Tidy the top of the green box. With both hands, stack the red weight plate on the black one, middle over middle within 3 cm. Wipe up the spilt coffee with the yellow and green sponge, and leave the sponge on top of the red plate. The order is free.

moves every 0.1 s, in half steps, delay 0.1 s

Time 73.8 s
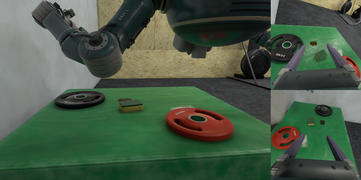C515 R570507448421560487484500599080e645496414 L464510414537551577591463481080e483504340

hold
L504508507499506502500
L510518517501514504500
L514532529502524509500
L518544539501532513500
L521552542502536513500
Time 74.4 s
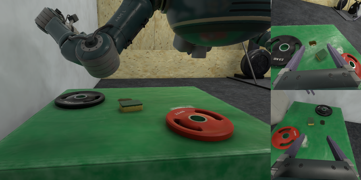C515 R570507448421560487484500599080e645496414 L466515418544552573589467470080e480505342

L523552536502536513500
L523552528502536513500
L524552519504538514500
L523554513506538514500
L523554507507538512500
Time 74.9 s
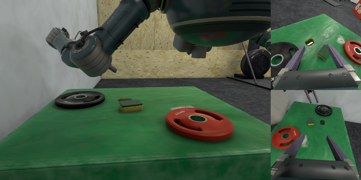C515 R570507448421560488484500599080e645496414 L471527426558556559579477444080e474506351

L525552499507538512500
L525552493507538512500
L525554486509536511500
L524552482509536511500
L524552476510538509500
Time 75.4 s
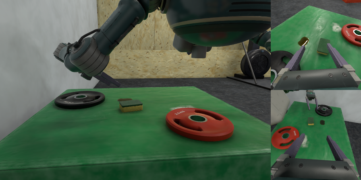C515 R570507448421560487484500599080e645496414 L478541425570559540556490418080e471506357

L523550471510538509500
L518542472510532507500
L515532475507524506500e494494498
L509520484503514503500e492492498
Le494494498
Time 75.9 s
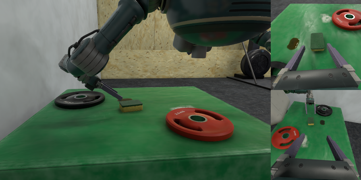C515 R570507448421560487484500599080e645496414 L483552419575561525532499405080e471507359

hold
hold
L504502501
L517514505
L533528507
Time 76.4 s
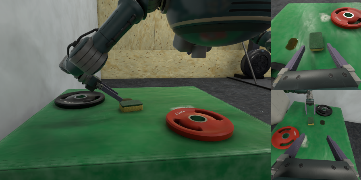C515 R570507448421560487484500599080e645496414 L484553418575562524531500405080e470506359

L540534512
L538532511
L537530511
L534530512
L534528512
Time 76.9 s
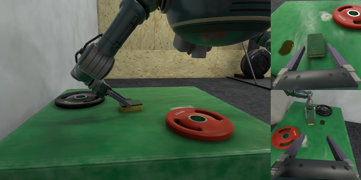C515 R570507448421560487484500599080e645496414 L493561421575561524531499405080e475510360

L530526511
L519516506
L508506502
hold
L498500499502498501470
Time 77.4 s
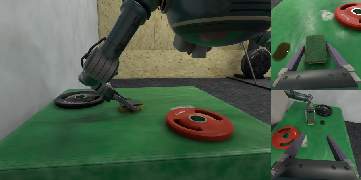C515 R570507448421560487484500599080e645496414 L498565423575561524531499405080e478512361

L500500500
L502500501500500500500
hold
hold
hold
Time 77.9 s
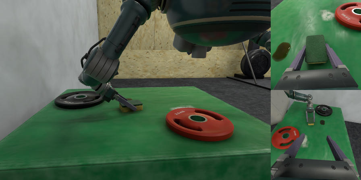C515 R570507448421560487484500599080e645496414 L499565423575561525532500405060e478512360

hold
hold
hold
L498500499
hold
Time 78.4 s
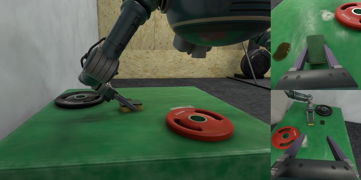C515 R570507448421560487484500599080e645496414 L498565423575562525532500405052e478512360

hold
hold
L499480502500498500500
L500462506500496500500
L501460525500486500500
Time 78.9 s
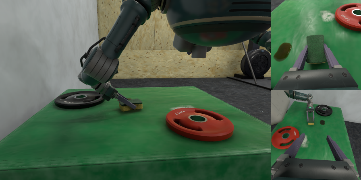C515 R570507448421560487484500599080e645496414 L498563423575562525532500405051e477512360

L504472545500476500500e515510500
L506486560501470498500
L506496566501466498500
L504502566500466500500
L502504565500466500500
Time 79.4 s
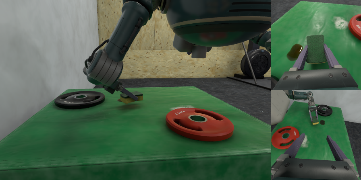C515 R570507448421560487484500599080e645496414 L499558434568561539550499413051e480514360

L501502563500466500500
L502502557500468500500
L501502546502474501500
L502502530502484501500
L500500515500492500500
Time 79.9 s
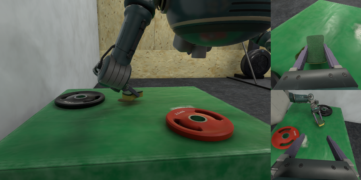C515 R570507448421560487484500599080e645496414 L500559449555561557573500431051e486517363

L498498506500496500500
hold
hold
hold
L502518499
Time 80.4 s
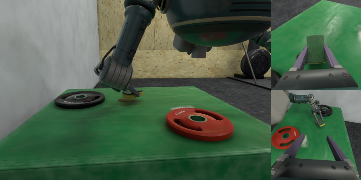C515 R570507448421560487484500599080e645496414 L499558451553561559574500433051e487518364

L500534500
L494540507e510506517
L485532516
L468518530
L450508544499500502500
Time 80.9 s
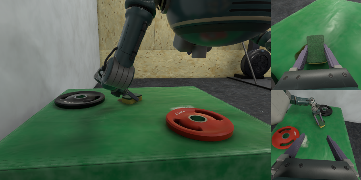C515 R570507448421560487484500599080e645496414 L498565453553561559574499433052e488518367

L439504553
L434504554
L435504552
L440504541
L465504507
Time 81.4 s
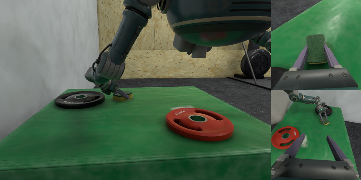C515 R570507448421560488485500599080e645496414 L484566465554561558574499433052e481515382

L494504469
L524504446
L547504437e529522427
L559504438e538522428
L562504443
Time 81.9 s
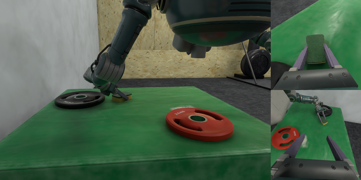C515 R569507448421560487484500599080e645495414 L487566457552561559574500433052e481516376

L556504452
L547504459
L529502473
hold
hold
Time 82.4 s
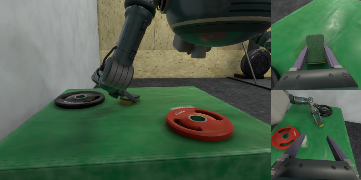C515 R570507448421560487484500599080e645496414 L496566448552561559575501433052e488518363

hold
L509480492498502499500
L517458484498506499500
L538456461500518500500
L560470436500530500500
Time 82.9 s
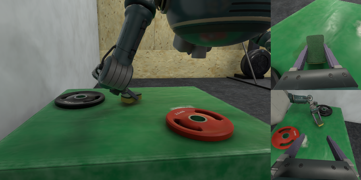C515 R570507448421560487484500599080e645496414 L499561446554562557573500431051e487517361

L577482420501536498500e509488455
L583488414501540498500e512488458
L586490412501540498500
L583490414500540500500
L581490413498540499500
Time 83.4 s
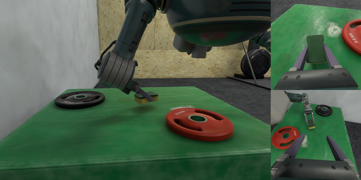C515 R570507448421560487484500599080e645496414 L518556426569562538548500412051e489514351

L579492413498540499500
L579492413501540498500e508488473
L582492411501542498500e511490476
L579492413501540498500e510490480
L580492411498540499500e509490484
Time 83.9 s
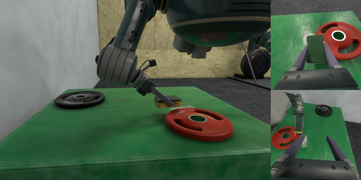C515 R570507448421560487484500599080e645496414 L538554404578562512515500401051e491510342

L575492413498540499500e510494486
L572492417500538500500e513498491
L560502430500532500500e514500494
L547514447500524500500
L525526470498514499500
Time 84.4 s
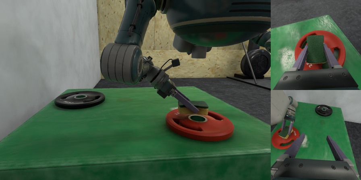C515 R570507448421560487484500599080e645496414 L556554384577562487484500401051e494509339

L510530488498506499500
L501522496
L500510500
hold
hold
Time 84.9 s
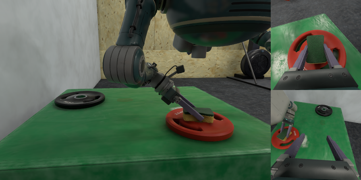C515 R570507448421560487484500599080e645496414 L558558381577562484479499402052e495510339

L500500500500500500527
hold
hold
hold
hold
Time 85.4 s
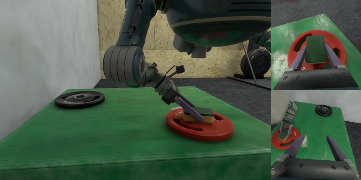C515 R570507448421560487484500599080e645496414 L558558381577562484479500402067e495510339

hold
hold
hold
R500508492500492500460 L482482505
R501516484499484502460 L462466508
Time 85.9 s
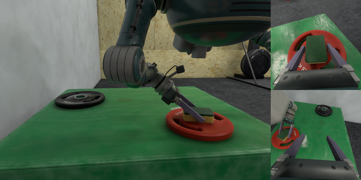C515 R570507448421560487484500599080e645496414 L558558381577562484479499402079e495510339

R498526472499474502460 L447454512
R498532464499466502500 L446454514498498501460e469490506
R499536460499462502466 L456466516487494509460
R503536461499462502500 L470484518475488514460
R505538462500462500500 L480496519470482516500
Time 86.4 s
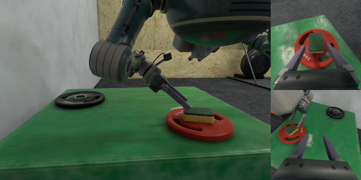C515 R570515440426559467459500591049e642498415 L546548384575564482483493402077e488508341

R505538462500462500500 L484500520468480518465
R503538461499462502500 L484500518468482518500e487518538
R503538461499462502500e483496516 L485502516470482518500e469508543
R502536463498462499500e486490519 L483504514472480519500e465502542
R504536464498462499500e483490522 L486504513471478521500e470502539
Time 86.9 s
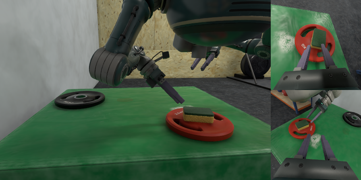C515 R571524430440558444431500573037e636499418 L542548389568569476502466406037e485512350

R506536464499462502500e480494519 L487502511472478519500e476502539
R507538462499460502500e478494519 L487502509471478521500e476500539
R506538464499462502500e474494519 L488504507471478521500e479498538
R506538464498462499500e470496518 L488504507473478521500e479496536
R506536464498462499500e468496518 L488504507473478521500e482496534
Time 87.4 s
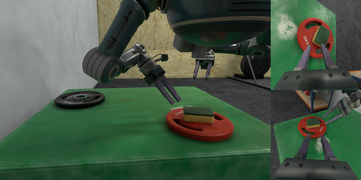C515 R572534421462556427411500546037e631498422 L539549391560574470526446420037e478512359

R506538464498462499500e466498517 L488504505475478522500e482496532
R506538466500462500500e464498517 L487504502475478522500e483494530
R506538466499462502500e461498514 L489504501477476522500e483494529
R507536467499462502500e459498513 L490504499476476524500e486494527
R507536469498462499500e455500512 L490504497476476524500e488494528
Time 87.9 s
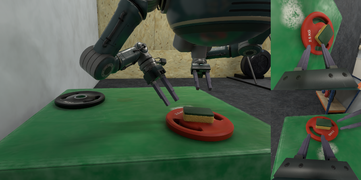C515 R573543412488555417401499514037e622497427 L536550392552578465552439440037e474511368

R507538469498462499500e452500509 L491506495476476524500e488494526
R507538469498462499500e450500506 L491506495478476525500e488492526
R506536471500462500500e449500502 L491506493480476526500e491492523
R506534473500466500500e450502500 L491506493480476526500e497498518
R504528478500474500500 L493506490480474526500e497498518
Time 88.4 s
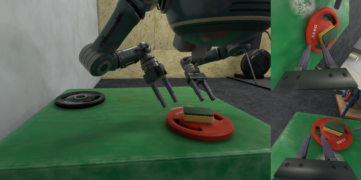C515 R575552405516553417402500481037e610497428 L534552391542581459575443465037e471509374

R504518487500482500500 L493506490480474526500e497498518
R502508492500490500500 L493506488482476526500e494494521
L493506488482476526500e499496518
L496506486484476527500e502500513
L496506484483474529500e502500515
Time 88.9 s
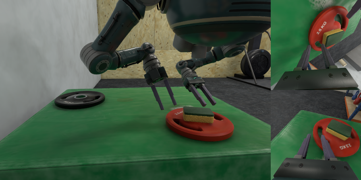C515 R576556402526553419405500470037e604498428 L532553388533582454591459491037e470508379

L497508480485474529500e501498517
L497508480485474529500e499498516
L497508480488474528500e502500515
L497508480488474528500e502500515
L498506479488478528500e505502512
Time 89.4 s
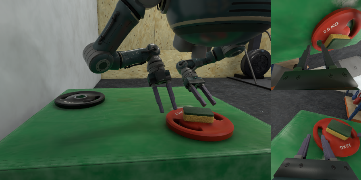C515 R576556402525553419405500470037e604498428 L531555383523584450597483516037e471508383

L499506481489480524500e507502510
L500504485491486516500e504500509
L498502491495492509500e499498510
Le498498506
R499500502 L500500500499498502500
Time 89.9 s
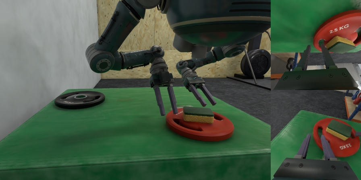C515 R576556402525553419405500470037e604498428 L531556380517583447596499529037e472508385

hold
hold
hold
R504510485 L500508494
R506518471 L501516488
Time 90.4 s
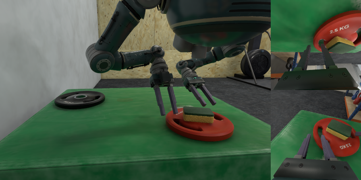C515 R576556402525553419405500470037e604498428 L531556380517583447595500530037e472508386

R511522463 L503522484
R510520465 L505522483
R511520470 L504522485
R508520471 L506520487
R508520471 L503520488
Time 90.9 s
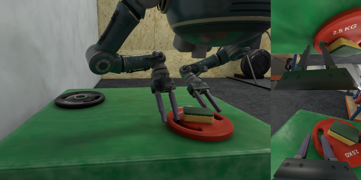C515 R578561394525553419405500470037e608501425 L532562376517583446595500530037e472509383

R509520469 L503520488
R510518472 L503518488
R509516476 L503516488
R504510485
hold
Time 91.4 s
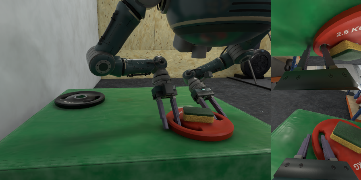C515 R580566387525553419405500470037e610504423 L533566373517583446595500530037e473510381

L499500502
R499500502500500500463 L499500502500500500463
hold
hold
hold
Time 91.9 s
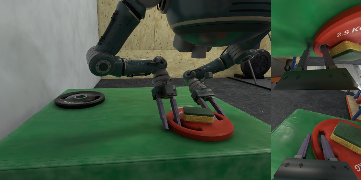C515 R580566387525553419405500470032e611505422 L533566373517583446595500530033e473510381

hold
hold
hold
hold
hold
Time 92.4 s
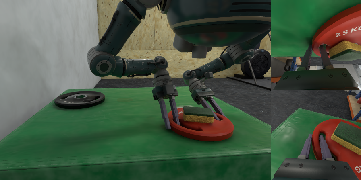C515 R581566387527553420405500468026e610505422 L533566373517583446595500530026e473511381

hold
hold
hold
R494500500
hold
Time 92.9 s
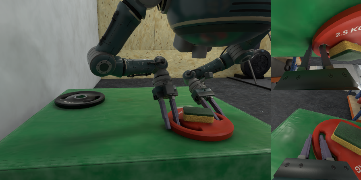C515 R581566387527553420405500468026e610505422 L533566373517583446595500530026e473511381

hold
R494480500 L496480499
R494458500 L494458500
R491438504498506499500 L492438506500502500500
R487432511498510499500 L486430519498506499500
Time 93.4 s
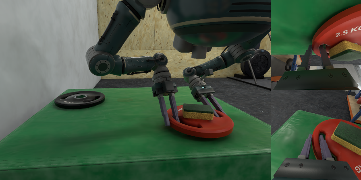C515 R580561386526554420405500469026e612504423 L532562373516583447596500529026e473510381

R473446521496518499500 L470446546499514498500e486476542
R458468530496528499500 L453470570499524498500e483466558
R444486536498534499500 L438488586501530498500e480456569
R436492536498536499500 L432492591502530501500e483450568
R432494534498538499500 L432494593502532501500e489452566
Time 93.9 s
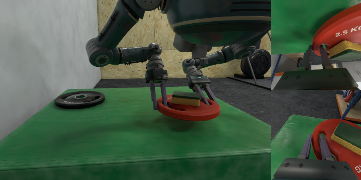C515 R571553392512554417401500486025e614500426 L522554387506582444599500511026e470504393

R430496534498540499500 L436496594502532501500e496450563
R430496534498540499500 L438496592502532499500e501448561
R428494533498538499500 L440494593502532499500e507452554
R424496534498540501500 L439494595502532499500e512456551
R422496532498540501500 L442494594502532501500e519460549
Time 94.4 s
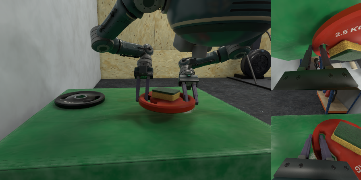C515 R554553399486554417401500516025e609500426 L506554410489582444598500480025e469492408

R420496531498540501500 L445494590502532499500e521464543
R421494529498540501500 L446494586502532499500e523474536
R423494530498536501500 L451494582502530499500e525482530
R430494528498534501500 L456494573502526499500e524488526
R443494523498526501500 L467494557502520499500e519490520
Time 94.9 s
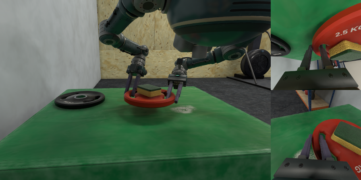C515 R538553405464554424409500542025e603501425 L494554428474582449589500455025e475485419

R460494517498520501500 L478494541502512501500e515494513
R478494510 L489494524500504500500e509496507
Le503496503
hold
L499492504502496501500
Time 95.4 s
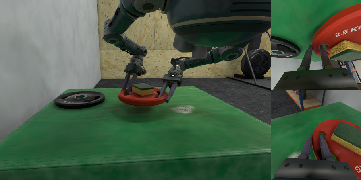C515 R529553408455554429415500553025e600501425 L489554436469582453583499444025e479484422

hold
R494494505
hold
R496494505498504501500
hold
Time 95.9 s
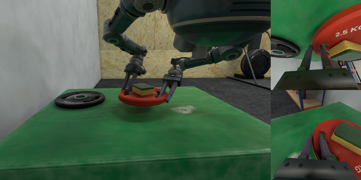C515 R529553408455554429415500553025e600501425 L488554436469583453583500444025e479484421

hold
hold
R496492505
Re512504503 Le496498501
Re515510506 Le494502500
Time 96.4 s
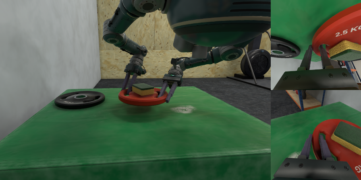C515 R529553408455554429415500553025e601501425 L489554436469583453583500444025e479484421

Re517518507 L498492506e492508500
R496492505e519522507 Le490514499
Re522524510 Le488516499
Re521528512 L499490504e488520499
Re519530512 Le488520499
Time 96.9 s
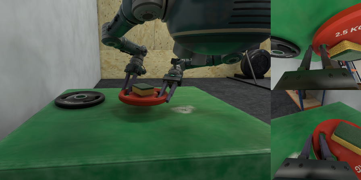C515 R529553408455554429416500553025e603505427 L489554437469583453583500444025e477487422

Re519530512 Le488522499
Re516528511 L499492504e490522499
Re514526510 Le492520500
Re514524508 Le494518500
R496494505e512520508 L498492506e494512500
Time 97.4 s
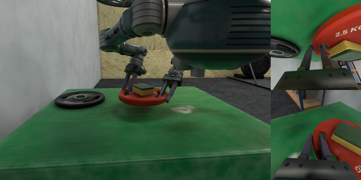C515 R529553408455554429416500553025e606512430 L489554436469583453583500444025e474493421

Re511516505 Le496506501
Re507512504 Le498500501
hold
hold
hold
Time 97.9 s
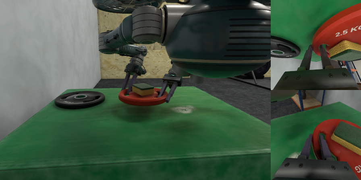C515 R529553408455554429416500554025e607516431 L489554437468583453583500444025e473495422

hold
hold
Re505496504
Re506488508
R494494507e505482510 L498494508
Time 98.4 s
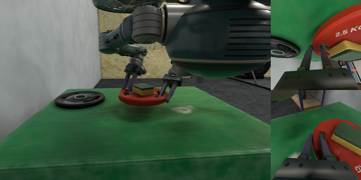C515 R529553408455554429416500554025e607515431 L489554436468583453583500444025e473495422

R480494511499510502500e500488506 L491494518502502501500
R465494515499516502500e493496502 L482494534502510501500e509482511
R441494523499524504500e484502499 L469494551502518501500e518472518
R425494528499530504500e476502497 L460492566502524501500e524466524
R413492533499536504500e470502497 L456492573502528501500e530468525
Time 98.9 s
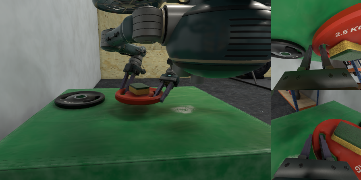C515 R522554410448554434422501562025e605513432 L485554443464583457576499435025e475493423

R409492534499538504500e466502496 L456490575502530501500e533472522
R407494534499538504500e462502493 L456492573502530501500e532484518
R407494534501538504500e459500492 L459490569502530501500e529492515
R407492534501538504500e452496492 L460490566502530501500e526498512
R405492533500538506500e447496489 L461490564502530501500e522500510
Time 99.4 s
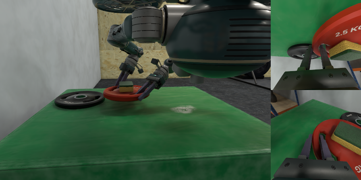C515 R500554417430554453444501583025e596513431 L474554459453583470553499415025e483488428

R411494533500534506500e446496484 L463492556502526501500e520502510
R423496530500530506500e451500484 L468492547502522501500e516504509
R445500524500522508500e466508482 L477496535501514502500e516506509
R464508517501514513500e480520482 L485502523502506507500e518510509
R482514511500508515500e492528483 L494506515502500509500e521512508
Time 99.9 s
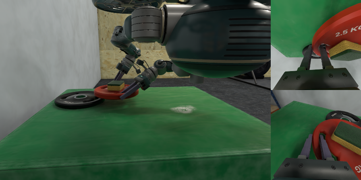C515 R483555423420553470465500594025e583512427 L467555470445582481532500405025e486489430

R490518507500506515500e499532483 L497510510504498509500e519514507
R494518505502504515500e501530484 L498510506504496509500
R494516505502502515500e499528483 L496508505504494509500
R492516506500502515500e499524483 L496508505502496509500
R492514506501504513500e496524486 L496508507502496507500
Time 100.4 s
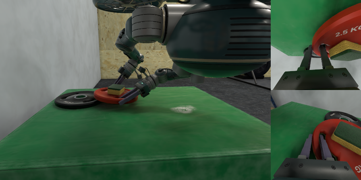C515 R482561423415545472467496594025e582518422 L467560471438577483530503405025e491493431

R494508505e498516491 L498502506
R494498505500502506500e499510498 L496496505502494501500
L496494505
hold
hold
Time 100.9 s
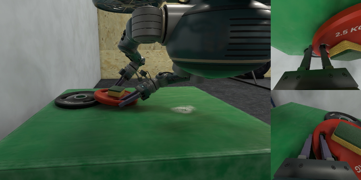C515 R482563423414542472467495594025e582520420 L467561471435574483530504405025e494496431

R493502504501502502511 L494500505502496499512
hold
hold
hold
R501502504500500500500
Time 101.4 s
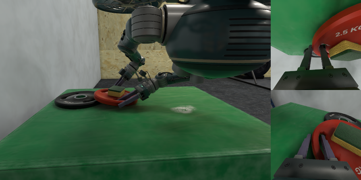C515 R480563423413541473468495595036e581521420 L467561471435574483531505405030e494496431

R503502503
L502502499501498498500
hold
hold
hold
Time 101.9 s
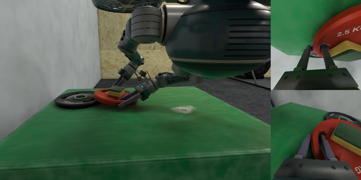C515 R481563424413541473468495594036e581521419 L467561471436575482532505405037e494496431

hold
hold
R502500499
R504500499
hold
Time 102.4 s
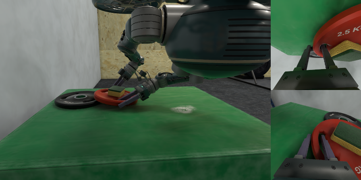C515 R481563424413541473468495594036e582521420 L467561471436575483532505405037e494496431

hold
hold
R519488507 L513482504
R540478514 L527464506
R559470519 L543452510
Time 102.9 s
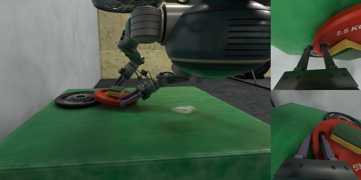C515 R483562424413541473468495595036e584521421 L468559472436575483532505405037e494495431

R567468521 L552452509500498500500
R567466519 L567466490500488500500
R565464519500500500500 L580484467502480499500
R569464520499506498500 L591498451502474499500
R576464524500512494500 L593502446504470499500e527496506
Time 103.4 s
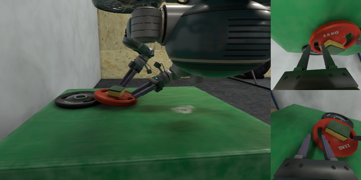C515 R500553430413542474469494595036e602518429 L484551469439576478540506409037e499490433

R589462530501516490500 L588506440504466499500e526490505
R599458533500522485500e593412523 L573508434504464499500e507482504
R603458534500524485500e592400514 L552508430504462499500e490482499
R601458531498524485500e586404498 L529508427504460499500e468488497
R599458531498524485500e582418482 L510508428504462499500e456492494
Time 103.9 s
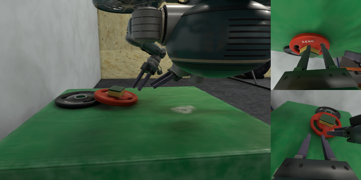C515 R523543438415551489485496599036e625500435 L502553453447577465565510425037e502487434

R599458533496526484500 L500508429502464499500
R603460534496526484500 L495506444502470501500
R599460533496524484500 L497504462502478501500
R582468526498520487500 L497502480
R561476520497514489500
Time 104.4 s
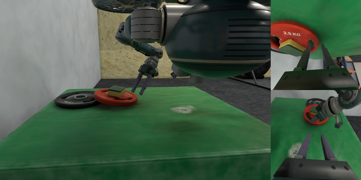C515 R548533446421561506507499600036e645484427 L502554440457578455581512443037e491486432

R532488511 L498500499
R509496505499502498500
hold
hold
hold
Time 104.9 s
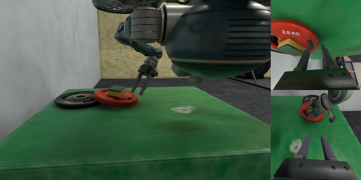C515 R554531448424564509512500599036e651481422 L502554439457578455582512444037e490486431

L493512494
L485524485
R500500500 L480530482500498500500
L482528482
L484528483
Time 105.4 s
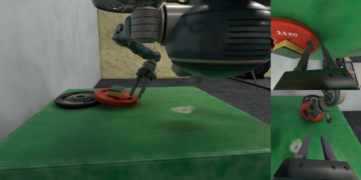C515 R554531448424564509512500599036e650481422 L499559437457578454582512444037e488487431

L486526483
L487526486
L487522488
L492514491
hold
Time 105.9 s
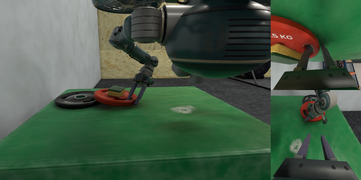C515 R554531448424564509512500599036e651481422 L496565433458578454582512444037e485490429

hold
L500500500500500500463
hold
L500500500
hold
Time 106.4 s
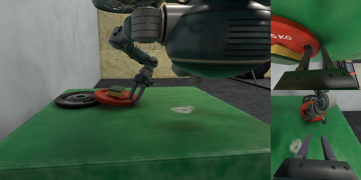C515 R554531448424564509512500599036e651481422 L496565433458578454582512444027e484491429

hold
hold
hold
hold
L499492502499502496500
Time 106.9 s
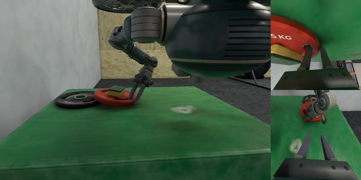C515 R554531448424564509512500599036e651481422 L496565433458578454582512445026e484491429

L500484500499502489500
L498470499497502480500
L493458496495506476500
L478462481492516479500
L466472467493526488500
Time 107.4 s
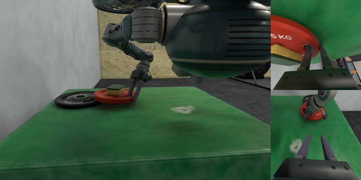C515 R554531447424564509512500599036e651481422 L495560431468583454581499442026e478488426

L454482458493534494500
L452482457494538498500
L451486461496538501500
L450488463498538501500
L447492466499538502500
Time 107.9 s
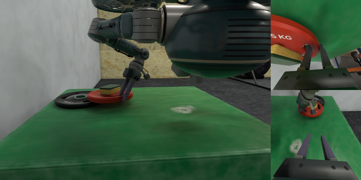C515 R554531447424564509512500599036e651481422 L485558422460583461563494423026e467484417

L444492469499538502500
L441492475499538502500
L440492478499538502500
L438492484499538502500
L437492488499538502500
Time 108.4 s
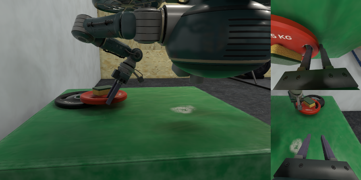C515 R554531447424564509512500599036e651481422 L469558413449583478532495405026e456484403

L438492492499538502500
L437492496499538502500
L435492502499538502500
L432492505499538502500
L432492512499538502500e499510408
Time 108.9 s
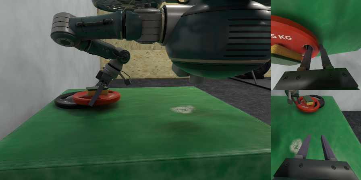C515 R554531447424564509512501599036e651481422 L453558411445584495500494400026e449488380

L433492516501536502500e507500417
L432490520501538504500e512496429
L433490524501538504500e514502435
L432490528501538502500
L433490529501538502500
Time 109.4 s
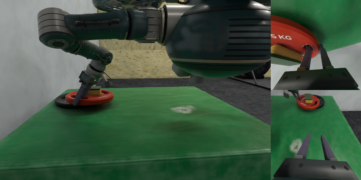C515 R554531447424564509512500599036e651481422 L438558414447584511472494404026e451489358

L436488534501538504500
L439488539503538505500
L442490544503538503500
L444490544501538502500
L446490549501540502500
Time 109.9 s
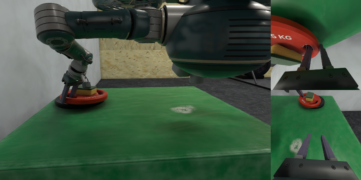C515 R555531447424564509512500599036e651481422 L422558422454584529440495420026e453488353

L450488552501538502500
L455488556501538502500
L459490557501536502500
L466492553503532503500
L473496544506526502500
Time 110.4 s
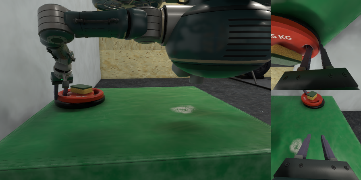C515 R554531447424564509512500599036e651481422 L411558434466584542418496443026e450486360

L483502530505516497500
L489504518506508495500
L493500509
hold
hold
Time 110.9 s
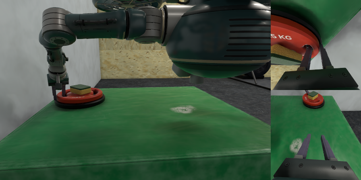C515 R555531447424564509512500599036e651481422 L408560438473584547413500451026e449487366

L496498507504502501511
hold
hold
hold
hold
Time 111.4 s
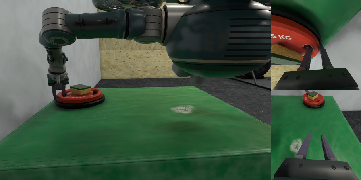C515 R555531447424564509512500599036e651481422 L408560439472583548413500451029e449487366

L498502501
L501500496
L508482486
L513460477e508498459
L518442468e512500443
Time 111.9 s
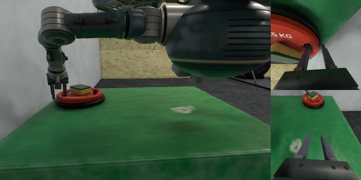C515 R554531448424564509512500599036e651481422 L408559438473583549413500451037e450487365

L519432464e515498440
L522418460e517492440
L524410459498500499540e520492445
L521420464498500499540e517494457
L515440475500500500540
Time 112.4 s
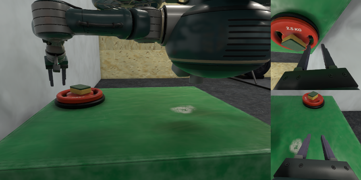C515 R554531447424564509512500599036e650481422 L413538428472583548413500451037e454486350

L508468488500500500540
L503488497500500500534
hold
hold
hold
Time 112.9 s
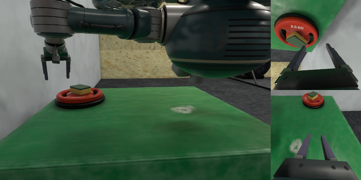C515 R554531448424564509512500599036e651481422 L415533426472583549413499451078e455485347

hold
hold
hold
hold
hold
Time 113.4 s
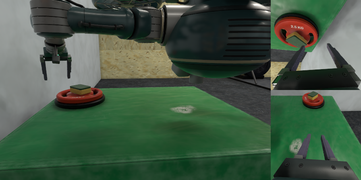C515 R554531448424564509512500599036e651481422 L415533426472583549413500451080e455485347

hold
hold
hold
hold
hold
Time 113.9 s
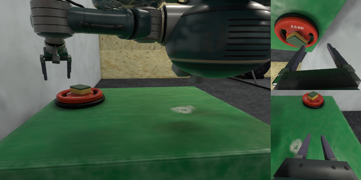C515 R554531448424564509512500599036e651481422 L415533426472583549413500451080e455485347

hold
hold
hold
hold
hold
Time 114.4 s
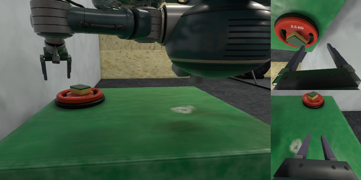C515 R554531448424564509512500599036e651481422 L415533426472583549413500451080e455485347

done
